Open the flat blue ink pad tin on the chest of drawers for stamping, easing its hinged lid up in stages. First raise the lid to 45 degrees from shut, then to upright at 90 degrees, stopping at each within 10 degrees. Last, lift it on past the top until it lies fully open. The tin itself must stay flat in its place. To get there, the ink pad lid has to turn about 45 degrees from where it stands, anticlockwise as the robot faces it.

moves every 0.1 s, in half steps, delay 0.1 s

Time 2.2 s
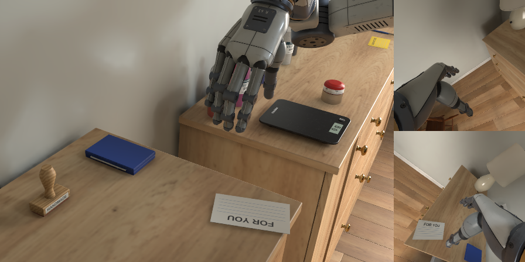C530 R527578407500600500452500412096t515488623i521606624m504606625r487607622l472604602e560568478 L581533333499600500548501588096t515512623i521394624m504394625r487393622l472396602e659505350

hold
Rm500498500
Ri498500500m500481499r500489501l500498501
Ri496500500m500456485r500458494l502476507
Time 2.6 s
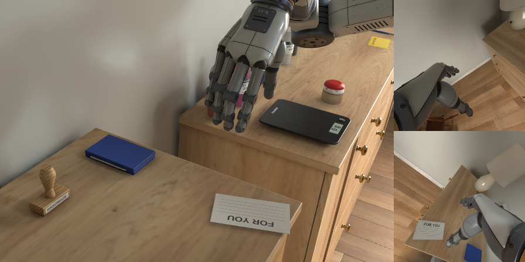C530 R527578407500600500452500412096t515488623i521606624m504605625r487607622l472604602e560568478 L581533333499600500548501588096t515512623i521394624m504394625r487393622l472396602e659505350

Ri495500500m502444462r502436467l506446496
Ri496500500m502457456r503447447l507438468
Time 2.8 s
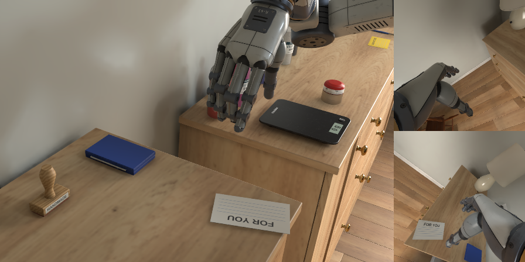C530 R527578407500600500452500412081t515488623i518606624m504563611r488565615l474579609e560568478 L581533333499600500548501588096t515512623i521394624m504394625r487393622l472396602e659505350

Rm502480467r502475452l504460454
Rm501495486
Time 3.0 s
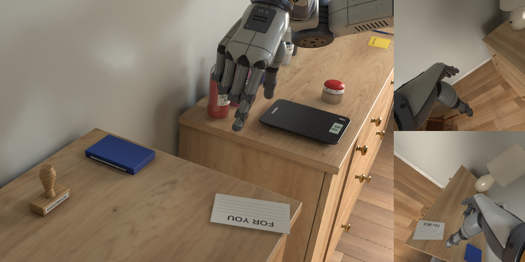C530 R527578407500600500452500412072t515488623i516605624m506544582r490539574l478538578e560568478 L581533333499600500548501588096t515512623i521394624m504394625r487393622l472396602e659505350

Rm500499493l501500485
Rt500501500i500497501m500500495r500500498l501500494
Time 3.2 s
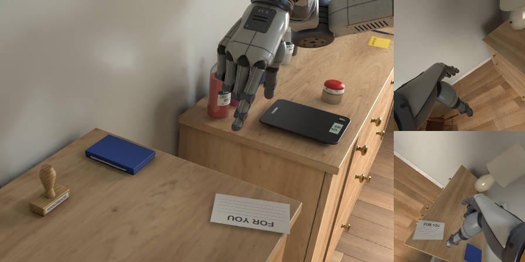C530 R527578407500600500452500412072t515488623i515605624m506543578r490540567l478539563e560568478 L581533333499600500548501588096t515512623i521394624m504394625r487393622l472396602e659505350

R490512509503500503500t500505501i500495501l501500496
R473528524506500509500t500505501
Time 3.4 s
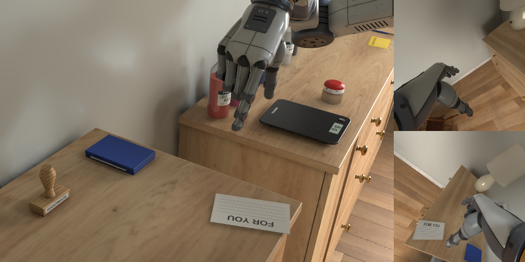C530 R527578407500600500452500412070t515489623i515604624m506543575r490540567l479539562e560568478 L581533333499600500548501588096t515512623i521394624m504394625r487393622l472396602e659505350

R459544538508500514500t500504501
R448554547509500518500
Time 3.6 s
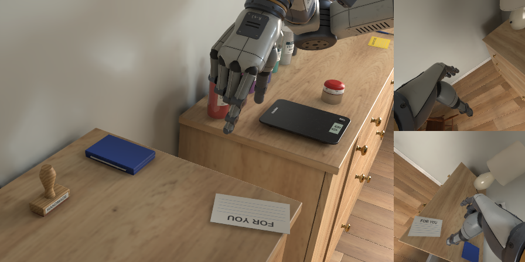C530 R523582410496600502452500412065t515492624i516600625m506543574r490540567l479539560e561570479 L581533333499600500548501588096t515512623i521394624m504394625r487393622l472396602e659505350

R444556552512500520500
R442556553514500521500
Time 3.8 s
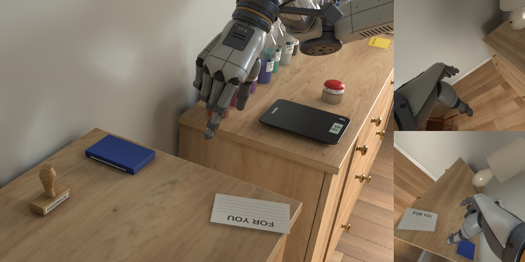C530 R516588416489599506452500412064t515493624i515600625m506543574r490540567l479539560e564573480 L581533333499600500548501588096t515512623i521394624m504394625r487393622l472396602e659505350

R442554553514500521500
R440556555512500522500
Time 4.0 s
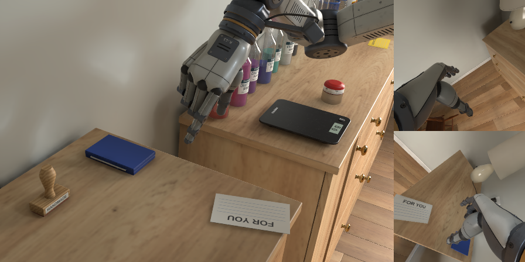C530 R508595423479597512452500412064t515493624i515600625m506543574r490540567l479539560e569576483 L581533333499600500548501588096t515512623i521394624m504394625r487393622l472396602e659505350

R440552554512500522500
R440550554512500522500
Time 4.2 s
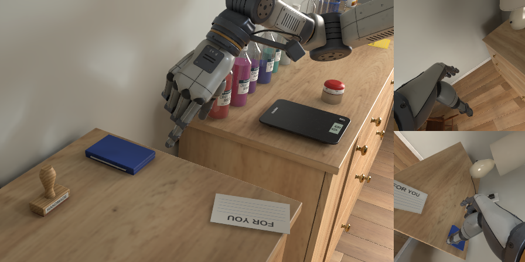C530 R500601429471595516452500412064t515493624i515600625m506543574r490540567l479539560e571577484 L581533333499600500548501588096t515512623i521394624m504394625r487393622l472396602e659505350

R440550555512500522500
R440550555512500522500
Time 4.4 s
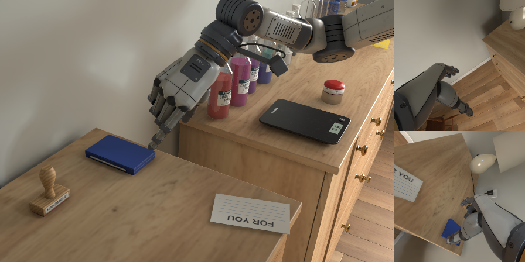C530 R495605433466592519452500412064t515493624i515600625m506543574r490540567l479539560e572578484 L581533333499600500548501588096t515512623i521394624m504394625r487393622l472396602e659505350

R445546550512500520500
R453536540510498516500
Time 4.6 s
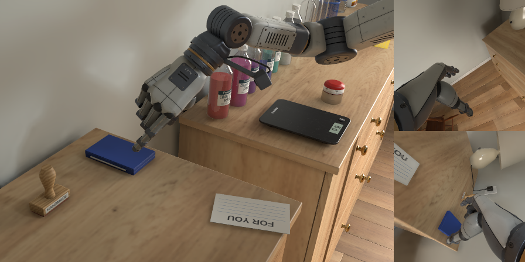C530 R486611441458587524452500412064t515493624i515600625m506543574r490540567l479539560e573579484 L581533333499600500548501588096t515512623i521394624m504394625r487393622l472396602e659505350

R471520524505498509500
R488508509501500504500
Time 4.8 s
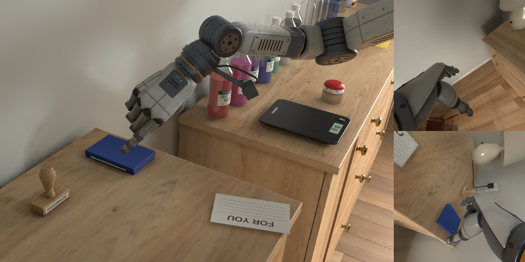C530 R483613444454585525453500412064t515493624i515600625m506543574r490540567l479539560e573579484 L581533333499600500548501588096t515512623i521394624m504394625r487393622l472396602e659505350

hold
hold
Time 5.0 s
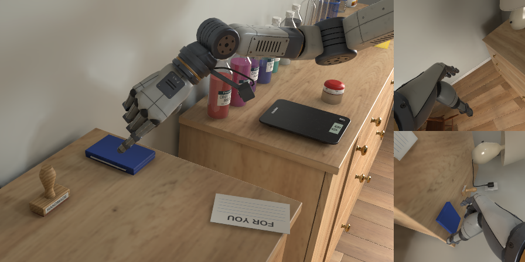C530 R482614444454585525452500412064t515493624i515600625m506543574r490540567l479539560e573579484 L581533333499600500548501588096t515512623i521394624m504394625r487393622l472396602e659505350

hold
hold
R491510498504500499500
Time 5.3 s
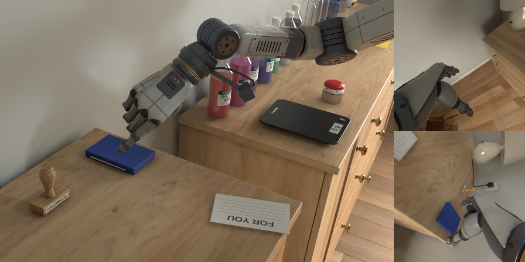C530 R482614444454585525452500412064t515493624i515600625m506543574r490540567l479539560e573579484 L581533333499600500548501588096t515512623i521394624m504394625r487393622l472396602e659505350

R484520496506500498500
R480528495506500498500
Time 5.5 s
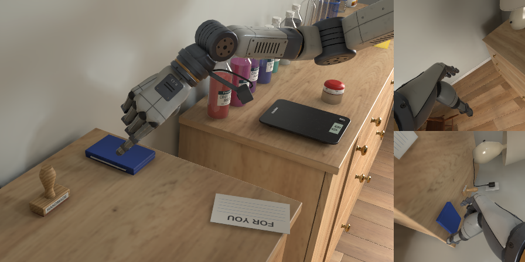C530 R481615444454585527452502412064t515493624i515600625m506543574r490540567l479539560e572579483 L581533333499600500548501588096t515512623i521394624m504394625r487393622l472396602e659505350

R482532495505498497500
R486530495505498497500
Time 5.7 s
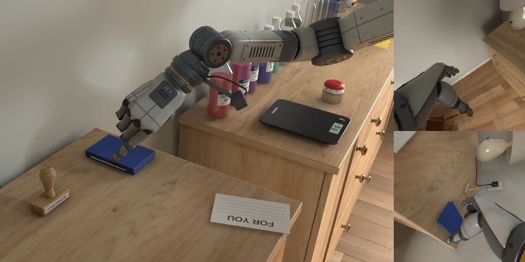C530 R479620443455585529453505412064t515493624i515600625m506543574r490540567l479539560e569578480 L581533333499600500548501588096t515512623i521394624m504394625r487393622l472396602e659505350

R493528498
R498522499
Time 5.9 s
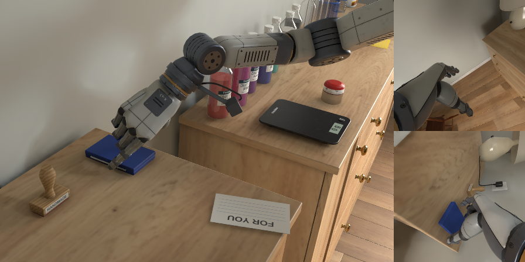C530 R478622443456585530453506412064t515493624i515600625m506543574r490540567l479539560e568578480 L581533333499600500548501588096t515512623i521394624m504394625r487393622l472396602e659505350

R499516498
R500508500
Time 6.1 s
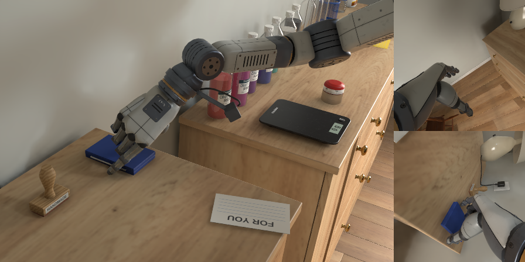C530 R478624443456585530453506412064t515493624i515600625m506543574r490540567l479539560e568579479 L581533333499600500548501588096t515512623i521394624m504394625r487393622l472396602e659505350

Ri500500501
hold
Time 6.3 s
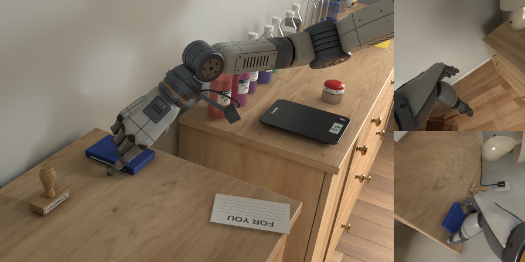C530 R478624443456585529453506412064t515493624i515601625m506543574r490540567l479539560e568579479 L581533333499600500548501588096t515512623i521394624m504394625r487393622l472396602e659505350

hold
R502498499493500504500
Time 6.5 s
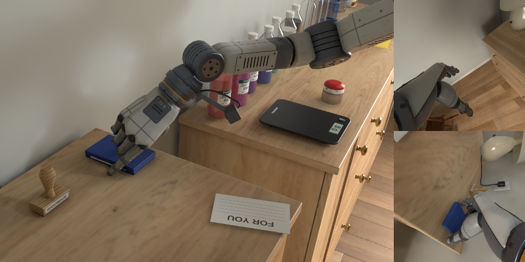C530 R478624443456585529453506412064t515493624i515600625m506543574r490540567l479539560e568579479 L581533333499600500548501588096t515512623i521394624m504394625r487393622l472396602e659505350

R502494501486500508500t500506500i501494500
R501492502t500512500i500489500
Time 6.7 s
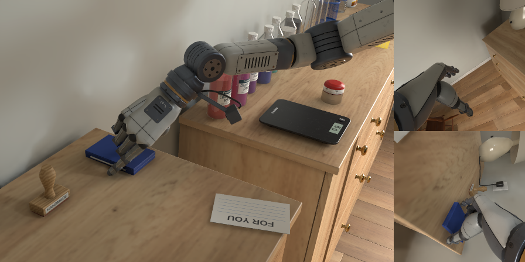C530 R478624443453585525453500412062t515494624i515599626m506543574r490540567l479539560e570580480 L581533333499600500548501588096t515512623i521394624m504394625r487393622l472396602e659505350

Rt500512500i500489500
Rt500501500i499500500
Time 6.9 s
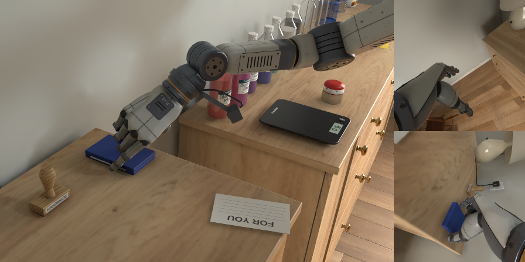C530 R478623443453585524453498412049t515503625i515590626m506543574r490540567l479539560e571580480 L581533333499600500548501588096t515512623i521394624m504394625r487393622l472396602e659505350

Rt500504500i500496500m500500498r500501498l500500498
Rt500504500m500500497r500500497
Rm500500497r500500497l501500497
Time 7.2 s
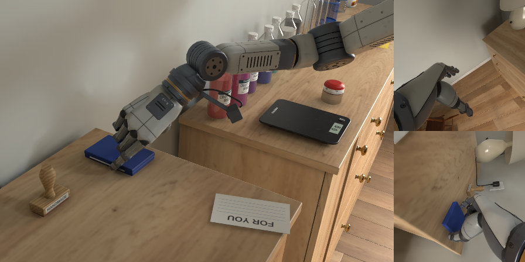C530 R478623443453585524453499412048t515504625i515590626m506543573r490540565l479539559e571580480 L581533333499600500548501588096t515512623i521394624m504394625r487393622l472396602e659505350

Rt500504500i500497500m500500497r500500497
Rt500504500i500496500m500500497l501501498
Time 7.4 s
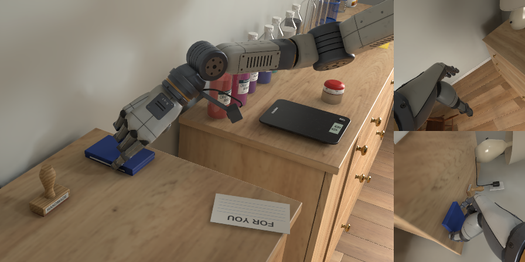C530 R478623443453585524453499412046t516505624i515589626m506544570r490540563l479539557e571580480 L581533333499600500548501588096t515512623i521394624m504394625r487393622l472396602e659505350

Rr500501498
Rr500501498l500501499
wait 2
R499496498507500496500
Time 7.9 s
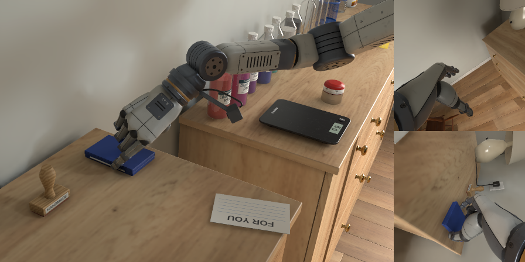C530 R478623443453585524453499412046t516505624i515588625m506543568r490541561l479540555e571580480 L581533333499600500548501588096t515512623i521394624m504394625r487393622l472396602e659505350

R497492497516500491500
R494490493525500487500
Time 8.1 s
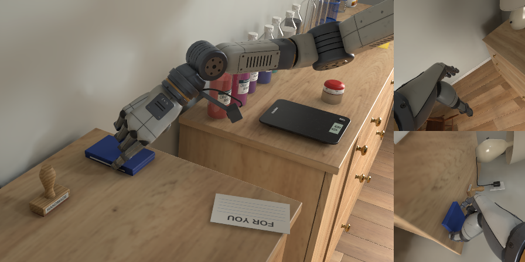C530 R478623442454585527453503412046t516505624i515588625m506543568r490541561l479540555e568579479 L581533333499600500548501588096t515512623i521394624m504394625r487393622l472396602e659505350

R494488491532500481500
R494486491534500480500
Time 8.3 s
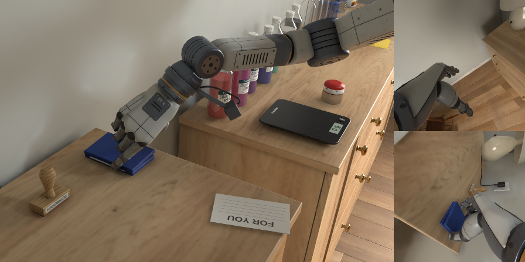C530 R477622442459584536454515413046t516505624i515588625m506543568r490541561l479540555e563575477 L581533333499600500548501588096t515512623i521394624m504394625r487393622l472396602e659505350

R493488489534500480500
R493490489535500482500
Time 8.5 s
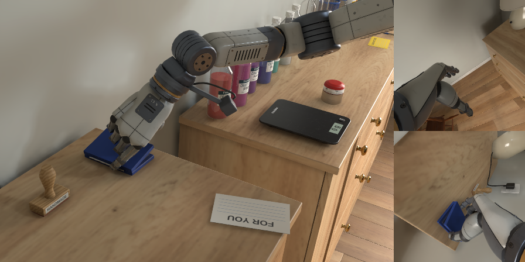C530 R477621441465581547455530416046t516505624i515589625m506543568r490541561l479540555e558570472 L581533333499600500548501588096t515512623i521394624m504394625r487393622l472396602e659505350

R493488489535502482500
R495490489532502481500
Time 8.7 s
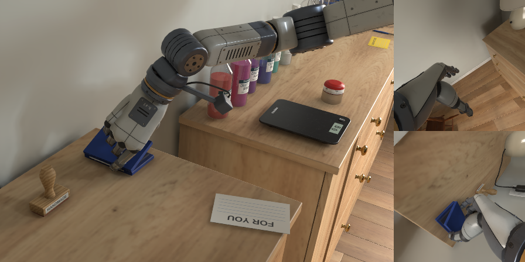C530 R477620441471576558457544421046t516505624i515589625m506543568r490541561l479540555e553567466 L581533333499600500548501588096t515512623i521394624m504394625r487393622l472396602e659505350

R492490488530500481500
R494492485529498484500
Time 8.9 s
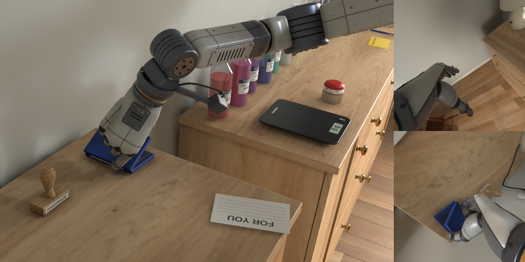C530 R476619440477570567460556428046t516505624i515589625m506543568r490541561l479540555e550566458 L581533333499600500548501588096t515512623i521394624m504394625r487393622l472396602e659505350

R494492485524498487500
R495494491514500492500
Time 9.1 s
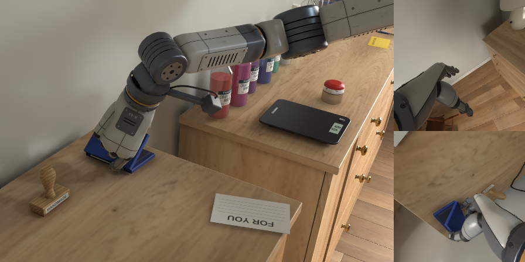C530 R476618439480564574464566434046t516505624i515589625m506543568r490541561l479540555e548565449 L581533333499600500548501588096t515512623i521394624m504394625r487393622l472396602e659505350

R499496496
hold
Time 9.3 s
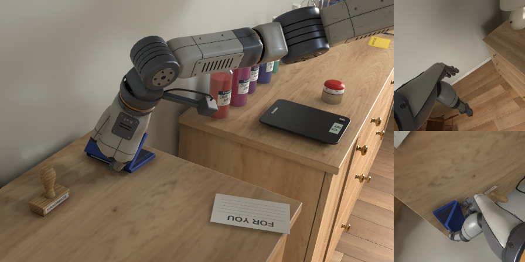C530 R475618439482561577466570437046t516505624i515589625m506543568r490541561l479540555e548565447 L581533333499600500548501588096t515512623i521394624m504394625r487393622l472396602e659505350

R500500500499498502500
hold
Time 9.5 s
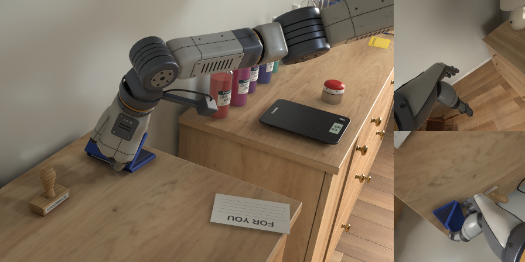C530 R476617439482561577466570437046t516505624i515589625m506543568r490541561l479540555e548565448 L581533333499600500548501588096t515512623i521394624m504394625r487393622l472396602e659505350

hold
R499504498t499506500i500494500
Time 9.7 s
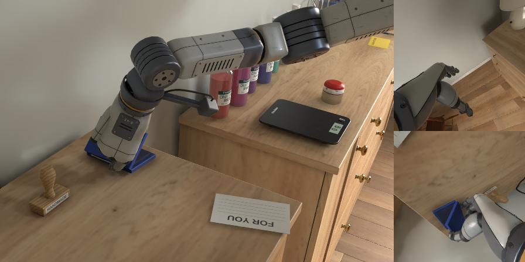C530 R475618439481561577466569436046t516505624i515589625m506543568r490541561l479540555e548565448 L581533333499600500548501588096t515512623i521394624m504394625r487393622l472396602e659505350

R499506498l500500499
Rt500502500i500498500l500500499
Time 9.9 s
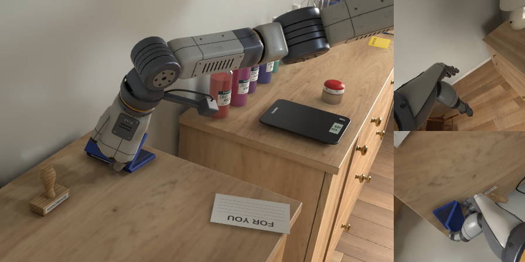C530 R475618438481561577466569436046t515505624i515588625m506543568r490541561l479540555e548565447 L581533333499600500548501588096t515512623i521394624m504394625r487393622l472396602e659505350

Rt501499500i500502500l500500501
Rt501496500i500504500l500500501
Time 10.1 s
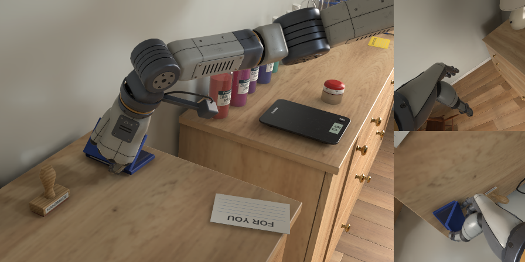C530 R475618438481561577466569436046t515505624i515589625m506543568r490541561l478540555e548565447 L581533333499600500548501588096t515512623i521394624m504394625r487393622l472396602e659505350

Rt500494500i500505500
Ri500505500m500500503r500500502l500500501
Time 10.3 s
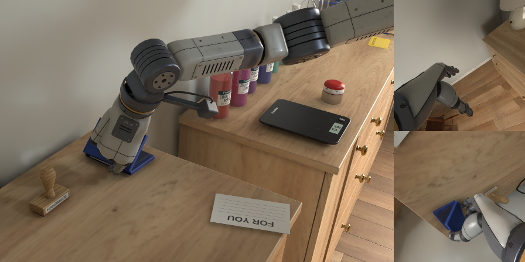C530 R475618438481561577466569436048t516504624i515591625m506543568r490541561l478540555e548565447 L581533333499600500548501588096t515512623i521394624m504394625r487393622l472396602e659505350

Ri500503500m500500504l501499503
Rm500500504
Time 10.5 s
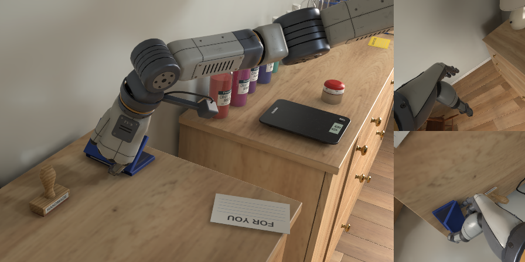C530 R475618438481561577466569436054t515500624i515594625m506543570r490541562l478540556e548565447 L581533333499600500548501588096t515512623i521394624m504394625r487393622l472396602e659505350

Rm500500503r500500502l501499503
R498496501498504501500r500500502
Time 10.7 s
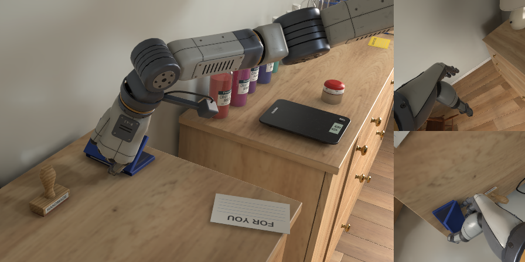C530 R475618438481561577466569436055t515499624i515594625m506543572r490541563l479539558e548565447 L581533333499600500548501588096t515512623i521394624m504394625r487393622l472396602e659505350

R498492501495506503500r500500502
R499488498489510507500m500500501r500500502
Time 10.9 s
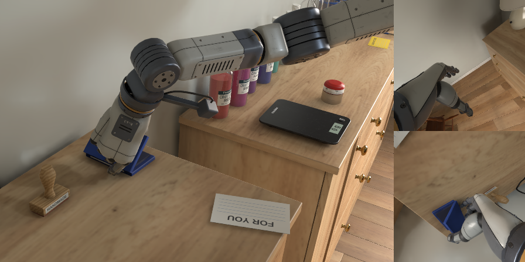C530 R475618438482562576464568436055t515499624i515595625m506543574r490541564l479539559e548565448 L581533333499600500548501588096t515512623i521394624m504394625r487393622l472396602e659505350

R502488499482512509500t500502500i501498500r500499502
R503490503475508513500t499501500i500498500
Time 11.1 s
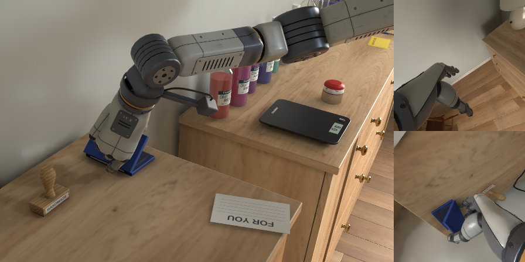C530 R475617438483564575461565435055t515499624i515595625m506543574r490541565l479539559e548565449 L581533333499600500548501588096t515512623i521394624m504394625r487393622l472396602e659505350

R504490507470502519500t500504500i500495500
R506490509468500519500t500505501i500495501m500500499r500500499e528508580
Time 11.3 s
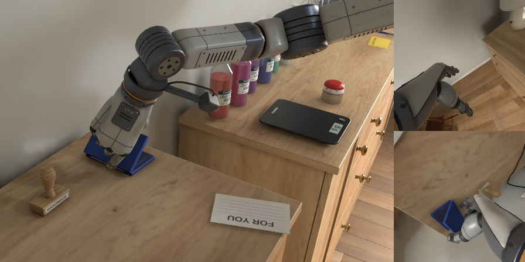C530 R475616438482570569456557431053t515500624i515593625m506543574r490540566l479539560e549566455 L581533333499600500548501588096t515512623i521394624m504394625r487393622l472396602e659505350

R508490508470500519500t500505500i500495500m500501500r500501500e534520565
R509492510470500519500t500501500i500499500e540528556
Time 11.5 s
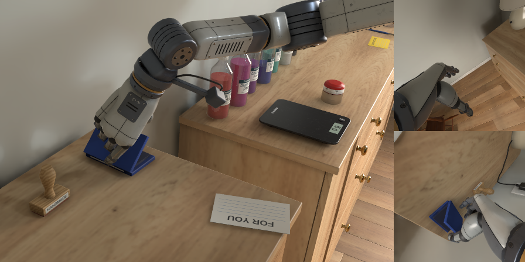C530 R476614438475578558452542423048t515504625i515590626m506543574r490540566l479539560e554567468 L581533333499600500548501588096t515512623i521394624m504394625r487393622l472396602e659505350

R507494511468500519500t500504500i500495500m500500499r500500499l500500499
R506496513468500519500t500503500i500496500m500499500r500499500l500500501
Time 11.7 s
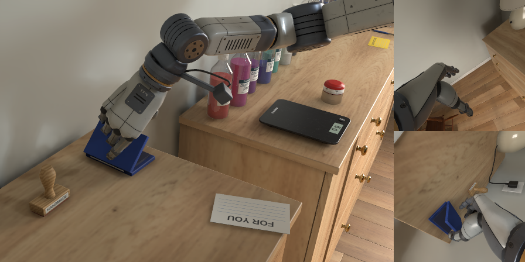C530 R477613439470581551450532420046t515505625i515588626m506544574r490541566l479539560e556569471 L581533333499600500548501588096t515512623i521394624m504394625r487393622l472396602e659505350

R508500512470500520500l500500501
R508500512470500520500t500503500i500497500m500500501r500500501l500500501
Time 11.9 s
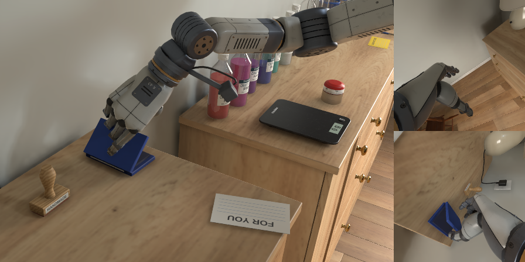C530 R477613440463585538448514416042t515507625i515585626m506543574r490540566l479539560e564575477 L581533333499600500548501588096t515512623i521394624m504394625r487393622l472396602e659505350

R508500512468500521500t500507500i500496500
R506500509468500519500t500508500i500496500
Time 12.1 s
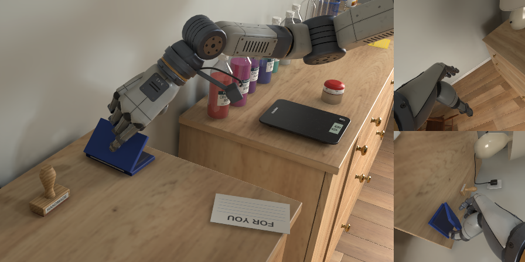C530 R478612441456585527447500415040t515509625i515584626m506543574r490540566l479539560e570580479 L581533333499600500548501588096t515512623i521394624m504394625r487393622l472396602e659505350

R506502507470498519500i500496500
R505504505470498520500t500502500i500495500
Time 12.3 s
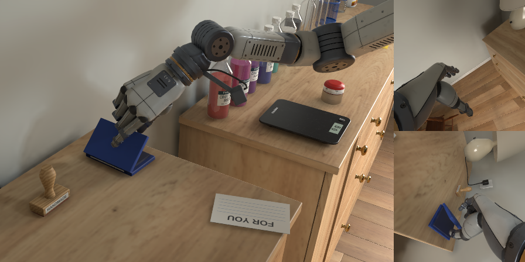C530 R478612441451585519448489416035t515513625i515581626m506543574r490540567l479539560e572582480 L581533333499600500548501588096t515512623i521394624m504394625r487393622l472396602e659505350

R506506507468500521500t500507500i500495500
R503504505468500519500t500503500i500495500
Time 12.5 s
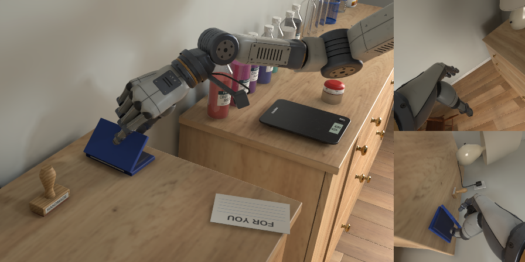C530 R478612442445583509450475417031t515515625i515579626m506544574r490540567l479539560e577585481 L581533333499600500548501588096t515512623i521394624m504394625r487393622l472396602e659505350

R503504505468498519500t500508500i500494500e533526491
R503504503468500521500t500504500i500494500
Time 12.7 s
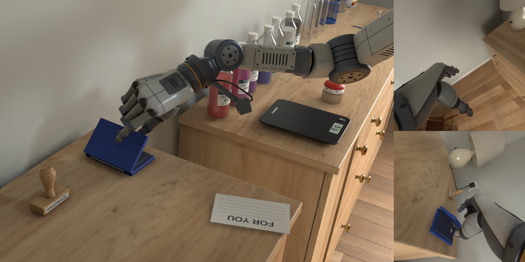C530 R478612442437578497453459422025t515519625i515575626m506544574r490540567l479539560e583589480 L581533333499600500548501588096t515512623i521394624m504394625r487393622l472396602e659505350

R502506501468500521500t500509500i500494500
R502506499468498519500t500505500i500494500
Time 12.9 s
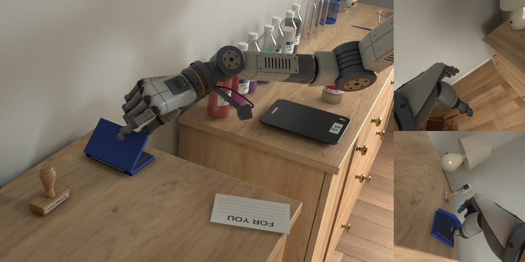C530 R479612443431572487456446428020t515522625i515572626m506544574r490540567l479539560e586593477 L581533333499600500548501588096t515512623i521394624m504394625r487393622l472396602e659505350

R501506498470498519500t500505500i500494500
R501504498481500513500t500503499i500495499r500500499l500500499
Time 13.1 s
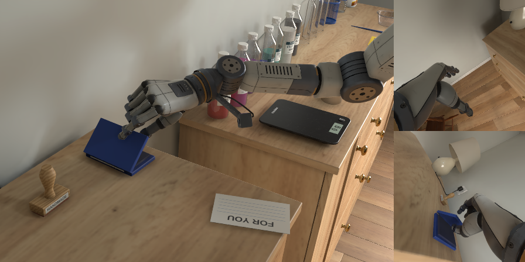C530 R479613443427565479461434436014t515527625i515568626m506544574r490540567l479539560e588597470 L581533333499600500548501588096t515512623i521394624m504394625r487393622l472396602e659505350

R499502498493500506500t500508498i500491498m500500498r500500498l500500498
R499500498t500502499i500497499m500500499r500500499l500500499
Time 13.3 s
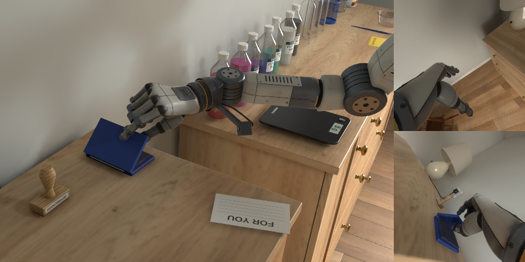C530 R479613443424560475463429439011t515528624i516565625m506544574r490540566l478539560e588598468 L581533333499600500548501588096t515512623i521394624m504394625r487393622l472396602e659505350

Rt500505499i500495499m500500499r500500499l501500499
R500500500t500497501i500503501m500500501r500500501l501500501
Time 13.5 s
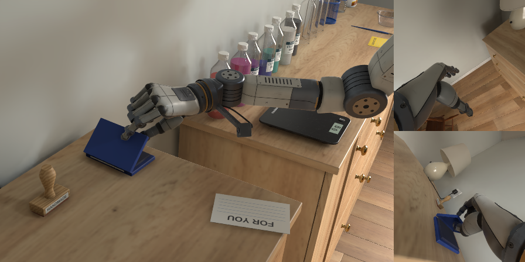C530 R479613442424560475464429440006t515532623i516561624m506543573r490540565l478539559e588598468 L581533333499600500548501588096t515512623i521394624m504394625r487393622l472396602e659505350

R500500508500496500500
R498498517500494500500t500501501i500499501l500500501
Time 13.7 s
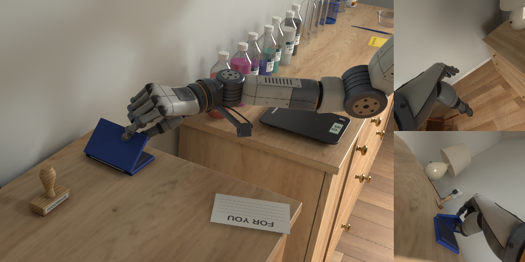C530 R479613442424560475464429439006t515531624i516562625m506543573r490540565l479539559e587597468 L581533333499600500548501588096t515512623i521394624m504394625r487393622l472396602e659505350

R498498515500496500500t500504500i500496500
R500498506t500505500i500495500
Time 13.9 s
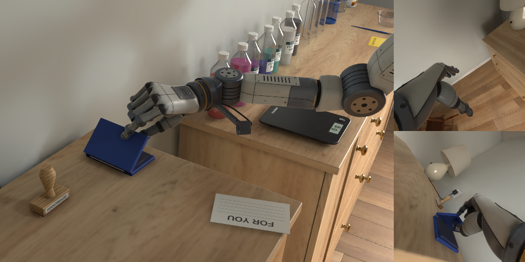C530 R478613445425560473465429439007t515531624i516562626m506543574r490540566l479539560e586597469 L581533333499600500548501588096t515512623i521394624m504394625r487393622l472396602e659505350

Rt499505500i500495500
Rt499504500i500496500
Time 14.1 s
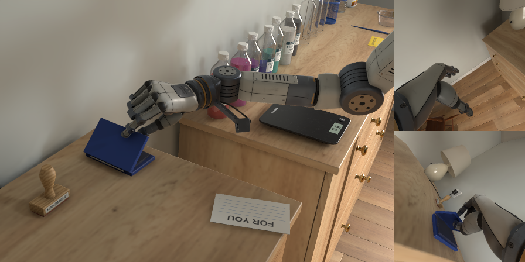C530 R478613445425560473466429439003t515534624i516559625m506543574r490540566l479539560e586597469 L581533333499600500548501588096t515512623i521394624m504394625r487393622l472396602e659505350

Rt500504500i501495500
Rt500505500i501495500
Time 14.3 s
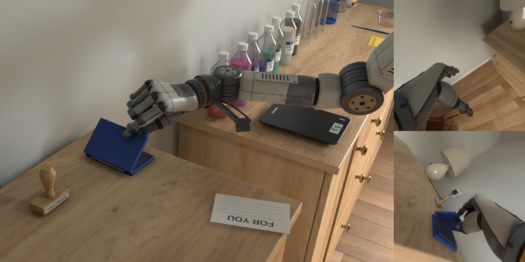C530 R478613445425560473466429439000t515536624i516556626m506543574r490540566l479539560e587597469 L581533333499600500548501588096t515512623i521394624m504394625r487393622l472396602e659505350

Rt500505500i501495500
Rt500501499i500497499
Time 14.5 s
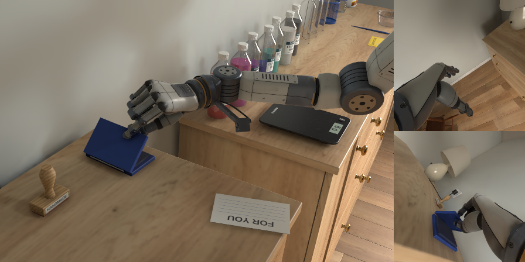C530 R478613445425560473466429439000t515538625i516555626m506543574r490540566l479539560e587597469 L581533333499600500548501588096t515512623i521394624m504394625r487393622l472396602e659505350

Rt500502498i500496498m500500499r500500499l500500499
Rt500502499i500497498m500500498r500501498l500500498
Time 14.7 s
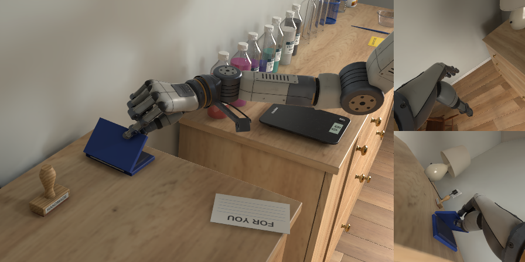C530 R478612445425560473466429439000t515538625i516553626m506543574r490540566l479539560e587597469 L581533333499600500548501588096t515512623i521394624m504394625r487393622l472396602e659505350

Rm500500497
Rr500501498l500501498
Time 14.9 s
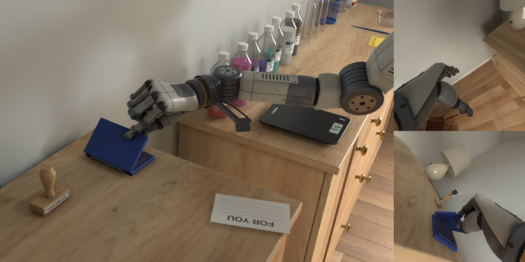C530 R478612445425560473466429439000t515536625i517551625m506544573r490540565l479539558e587597469 L581533333499600500548501588096t515512623i521394624m504394625r487393622l472396602e659505350

hold
hold
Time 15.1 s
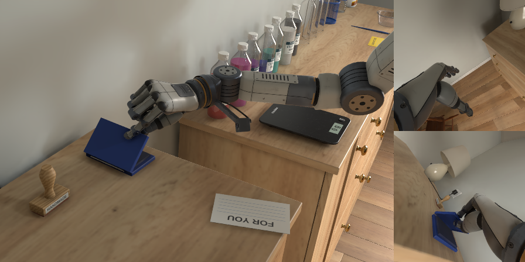C530 R478612445425560473466429439000t515536625i517551625m506543571r490541563l478540557e587597469 L581533333499600500548501588096t515512623i521394624m504394625r487393622l472396602e659505350

R497496495511500493500
R491492490521500486500
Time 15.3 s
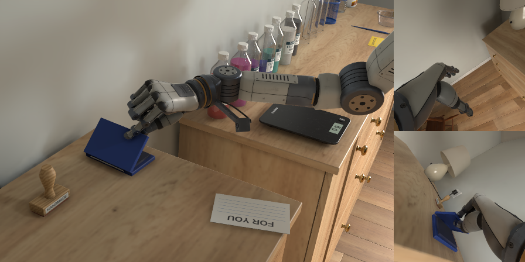C530 R478613445425561473465430438000t515536625i517551625m506543571r490541563l478540557e587597469 L581533333499600500548501588096t515512623i521394624m504394625r487393622l472396602e659505350

R488488487527500484500
R488488485528500482500
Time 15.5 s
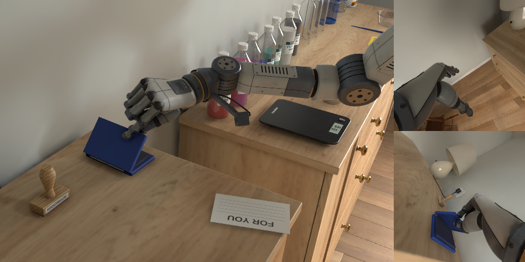C530 R477611443430569481461440430000t515536625i517551625m506543571r490541563l478540557e584592476 L581533333499600500548501588096t515512623i521394624m504394625r487393622l472396602e659505350

R489488482530500481500
R488488480530500481500
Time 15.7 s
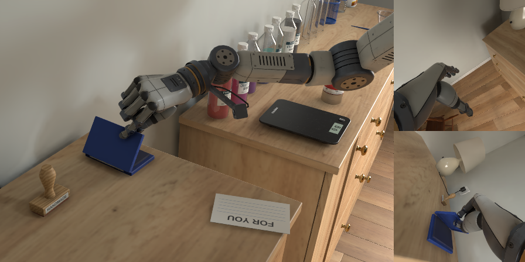C530 R476610441435575489457452423000t515536625i517551625m506543571r490541563l478540557e580586482 L581533333499600500548501588096t515512623i521394624m504394625r487393622l472396602e659505350

R487492481530502481500
R487494481530502481500
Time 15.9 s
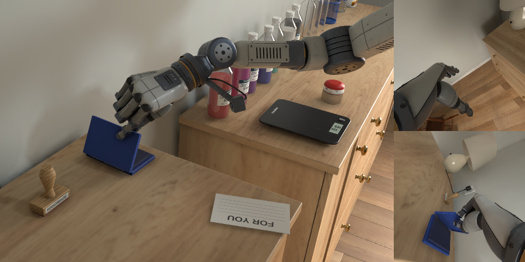C530 R475610438440580499454464419000t515536625i517551625m506543571r490541563l478540557e575581484 L581533333499600500548501588096t515512623i521394624m504394625r487393622l472396602e659505350

R487496481528500480500
R487498481528500480500
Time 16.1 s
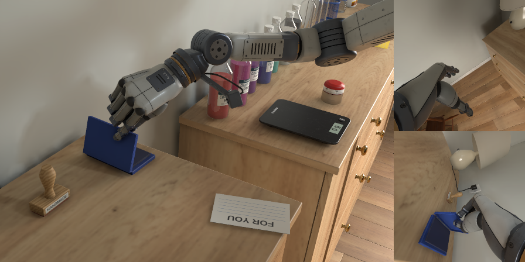C530 R474610436446584507452477415000t515536625i517551625m506543571r490541563l478540557e570577482 L581533333499600500548501588096t515512623i521394624m504394625r487393622l472396602e659505350

R487500483526502483500
R488500485523502485500
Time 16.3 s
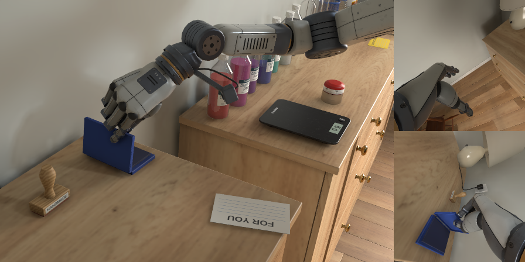C530 R473610435452586517450489414000t515537625i517551625m506543571r490541563l478540557e564573480 L581533333499600500548501588096t515512623i521394624m504394625r487393622l472396602e659505350

R491500488518500489500e465464485
R494500491512500492500
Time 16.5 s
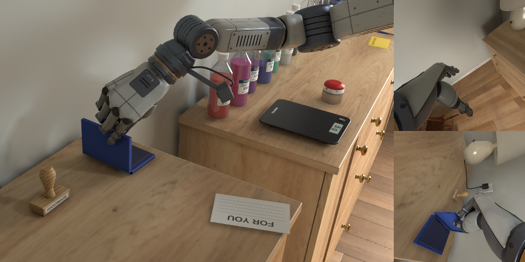C530 R472610433456587523450498413000t515537625i517551625m506543571r490541563l478540557e560569478 L581533333499600500548501588096t515512623i521394624m504394625r487393622l472396602e659505350

R497500495507500496500
hold
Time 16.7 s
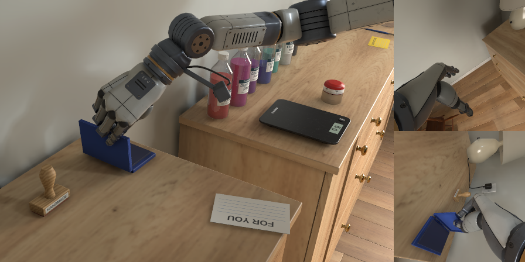C530 R472610433458587526450501414000t515536625i517551625m506543571r490541563l478540557e559568477 L581533333499600500548501588096t515512623i521394624m504394625r487393622l472396602e659505350

hold
hold
hold
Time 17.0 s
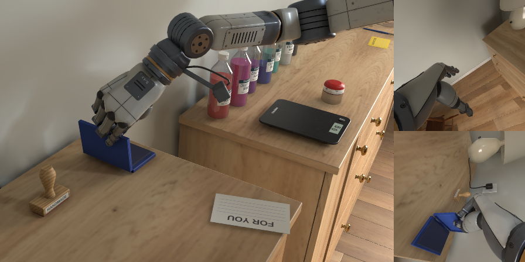C530 R472610433458587526450502413000t515536625i517551625m506543571r490541563l478540557e559568477 L581533333499600500548501588096t515512623i521394624m504394625r487393622l472396602e659505350

hold
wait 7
R499500498502500499500
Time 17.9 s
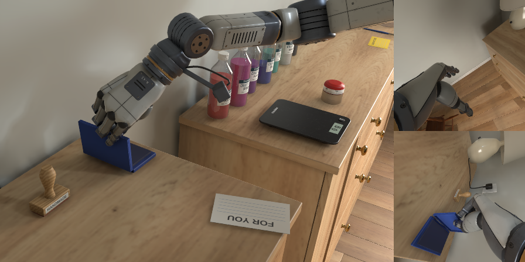C530 R472610433457587526450501413000t515536625i517551625m506543571r490541563l478540557e559568477 L581533333499600500548501588096t515512623i521394624m504394625r487393622l472396602e659505350

R495504491512500492500
R491508484522500484500
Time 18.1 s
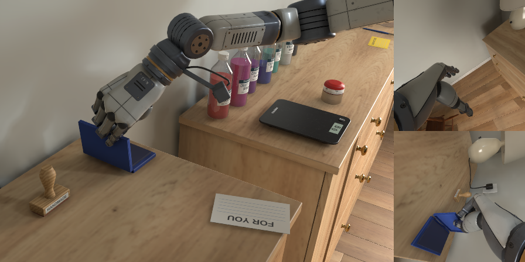C530 R471611432459587529450506413000t515537625i517551625m506543571r490541563l478540557e557566475 L581532333499600500548501588096t515512623i521394624m504394625r487393622l472396602e659505350

R490508484526500483500
R491508488525500485500
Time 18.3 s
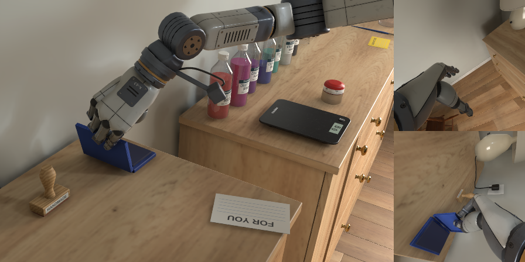C530 R471612431464586536451515414000t515537625i517551625m506543571r490541563l478540557e554564473 L581533333499600500548501588096t515512623i521394624m504394625r487393622l472396602e659505350

R489508491525500485500t501502499
R490508486525500485500t499500500
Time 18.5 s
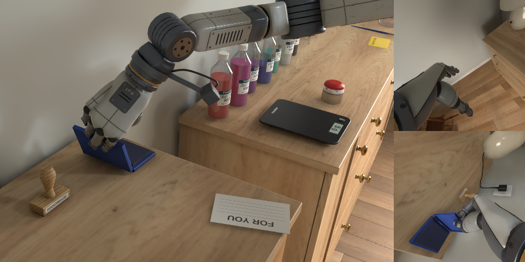C530 R470613430470583546452529417000t515536625i517551625m506543571r490541563l478540557e550562463 L581533333499600500548501588096t515512623i521394624m504394625r487393622l472396602e659505350

R490506480520498488500t500498500i500502501
R495506481502498499500t500496500i499505501
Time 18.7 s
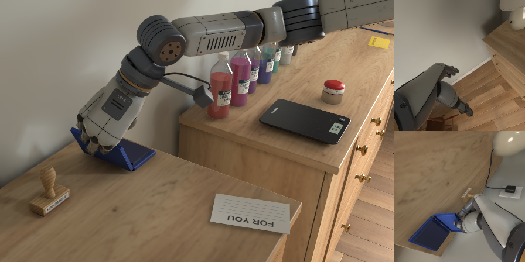C530 R469614429474581553454538420000t515535625i517550625m506543571r490541563l478540557e548562455 L581533333499600500548501588096t515512623i521394624m504394625r487393622l472396602e659505350

R494508485486500510500t500491499i498515501m500500501r500500501l500500501
R490514486479502516500t500489499i498517500m500500502
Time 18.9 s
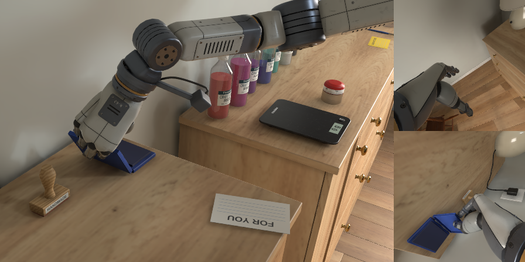C530 R468615427472582549453533418002t515532625i516554626m506543571r490541563l478540557e548563456 L581533333499600500548501588096t515512623i521394624m504394625r487393622l472396602e659505350

R488518480476502517500t501493499i499512499r500500502
R488520480476500519500t500497500i499505499m500500502l500500501e516526521
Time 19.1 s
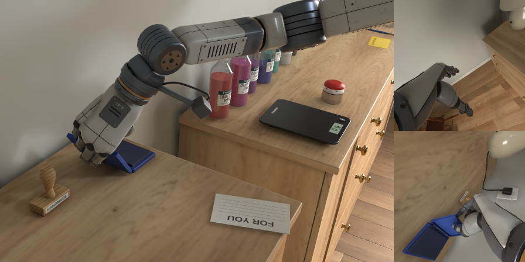C530 R467617424467584542450522416014t515525624i515564626m506544573r490541564l478540558e550565459 L581533333499600500548501588096t515512623i521394624m504394625r487393622l472396602e659505350

R491520484476500519500r500499501
R493520489474500517500i500499500m500500501r500499501
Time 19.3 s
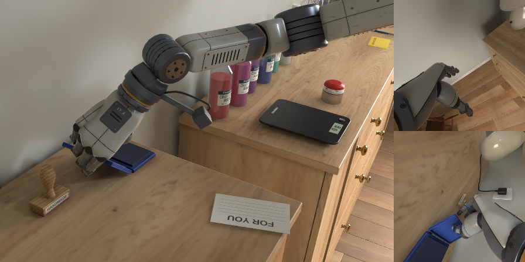C530 R465619422461585534449511415015t515524624i515565625m506543574r490541565l478540558e552568461 L581533333499600500548501588096t515512623i521394624m504394625r487393622l472396602e659505350

R496518493476500517500t500501500l501499501
R499518496478500518500
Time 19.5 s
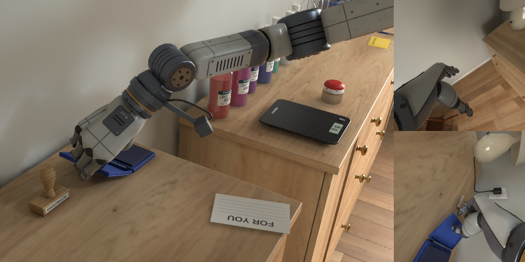C530 R465621421456586526449500414015t515525624i515565625m506543574r490540566l478540559e554570464 L581533333499600500548501588096t515512623i521394624m504394625r487393622l472396602e659505350

R500516500478502516500
R501512502481500513500
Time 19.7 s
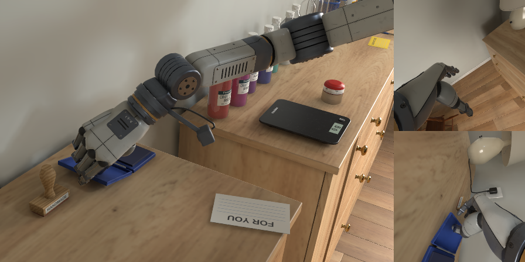C530 R464622421450585519448489415014t515525624i515565625m506543574r490540566l479539559e556573466 L581533333499600500548501588096t515512623i521394624m504394625r487393622l472396602e659505350

R501508502486500510500
hold
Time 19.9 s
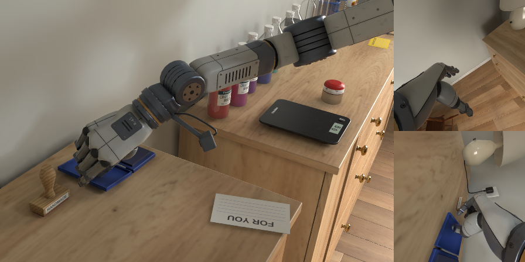C530 R464623421447584514449482416014t515525624i515564625m506543574r490540566l479539559e558574468 L581533333499600500548501588096t515512623i521394624m504394625r487393622l472396602e659505350

R500502500499500502500
Rt501502500
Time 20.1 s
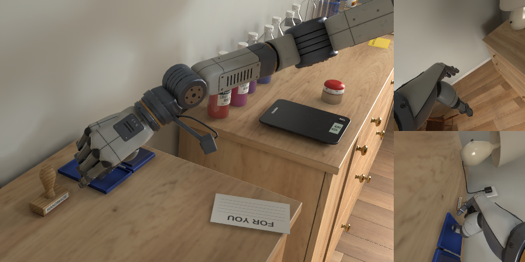C530 R464623421446583514449481416014t515525624i515564625m506543574r490540566l479539559e558575468 L581533333499600500548501588096t515512623i521394624m504394625r487393622l472396602e659505350

Rt501504500
R501496502t500504500
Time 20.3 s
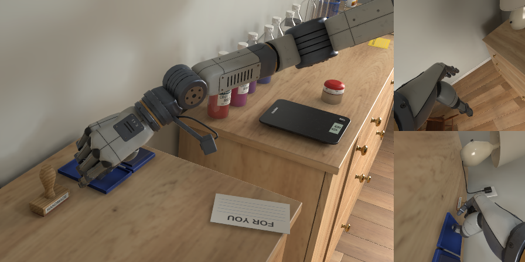C530 R464623421446583514449481416012t515527624i515564625m506543574r490540566l479539559e558575468 L581533333499600500548501588096t515512623i521394624m504394625r487393622l472396602e659505350

R501484502
R505466503t500491500i500509500
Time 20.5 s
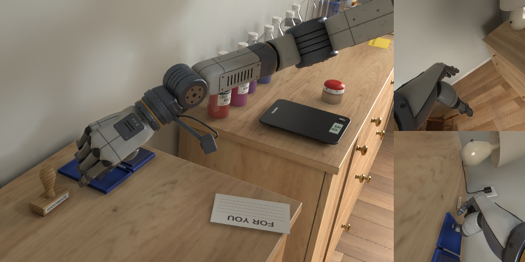C530 R464623421446583514449481416010t515529624i515564625m506543574r490540566l479539559e558575468 L581533333499600500548501588096t515512623i521394624m504394625r487393622l472396602e659505350

R516446504t500479500i500521500
R530432502t500468500i500532500
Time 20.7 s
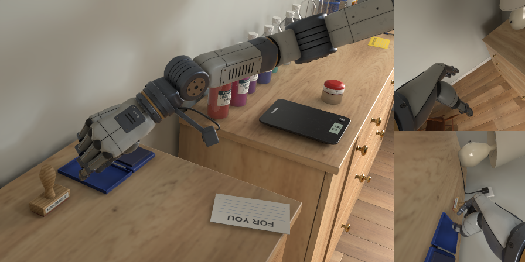C530 R466616422446583514449481416022t515521625i515573626m506544574r490540566l479539559e559573472 L581533333499600500548501588096t515512623i521394624m504394625r487393622l472396602e659505350

R550424495499502498500t500467498i500533498
R567424486t500477498
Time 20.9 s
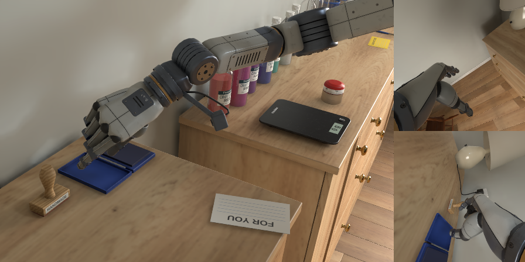C530 R471608421446583514449481416055t515500625i515596626m506544574r490540566l479539559e561571477 L581533333499600500548501588096t515512623i521394624m504394625r487393622l472396602e659505350

R578434481
R579446477500500500500
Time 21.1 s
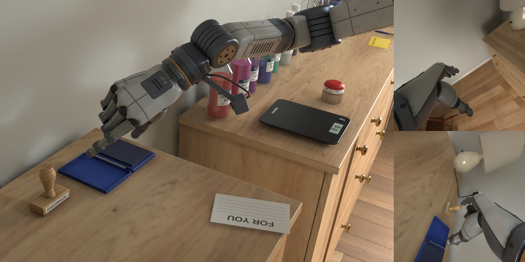C530 R478602420446583514449481416069t515490623i515605624m506544574r490540566l479539559e562572479 L581533333499600500548501588096t515512623i521394624m504394625r487393622l472396602e659505350

R565460480
R548472485
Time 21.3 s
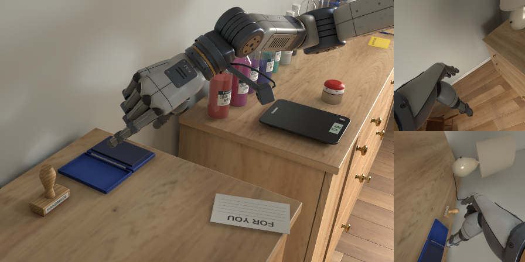C530 R488595417446583514449481416072t515488623i515605624m506544574r490540566l479539559e566574482 L581533333499600500548501588096t515512623i521394624m504394625r487393622l472396602e659505350

R525488491
hold
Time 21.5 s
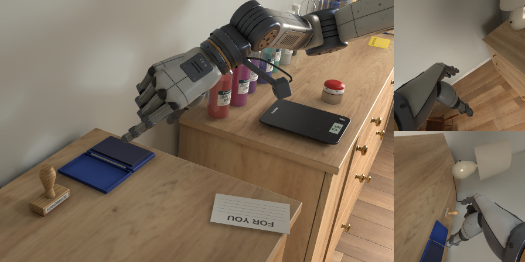C530 R491594416446583514449481416072t515488623i515605624m506544574r490540566l479539559e567574482 L581533333499600500548501588096t515512623i521394624m504394625r487393622l472396602e659505350

hold
hold
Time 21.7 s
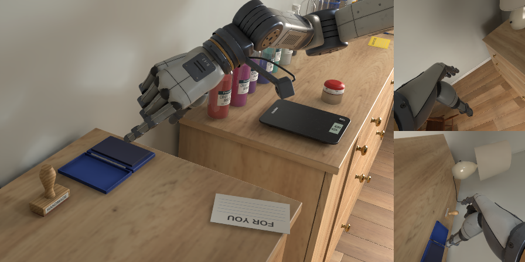C530 R491594416446583514449481416072t515488623i515605624m506544574r490540566l479539559e567574482 L581533333499600500548501588096t515512623i521394624m504394625r487393622l472396602e659505350

hold
hold
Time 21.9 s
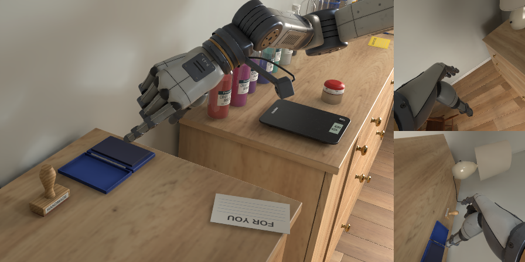C530 R491594416446583514449481416072t515488623i515605624m506544574r490540566l479539559e567574482 L581533333499600500548501588096t515512623i521394624m504394625r487393622l472396602e659505350

hold
hold
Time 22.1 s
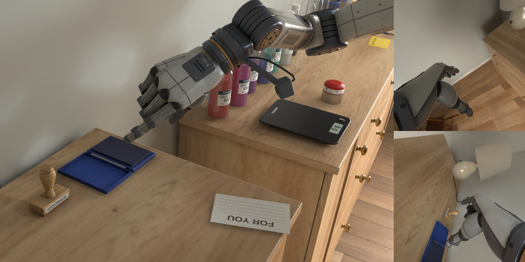C530 R491594416446583514449481416072t515488623i515605624m506544574r490540566l479539559e567574482 L581533333499600500548501588096t515512623i521394624m504394625r487393622l472396602e659505350

hold
hold
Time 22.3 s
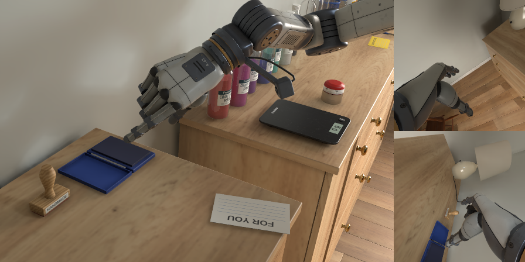C530 R491594416446583514449481416072t515488623i515605624m506544574r490540566l479539559e567574482 L581533333499600500548501588096t515512623i521394624m504394625r487393622l472396602e659505350

done
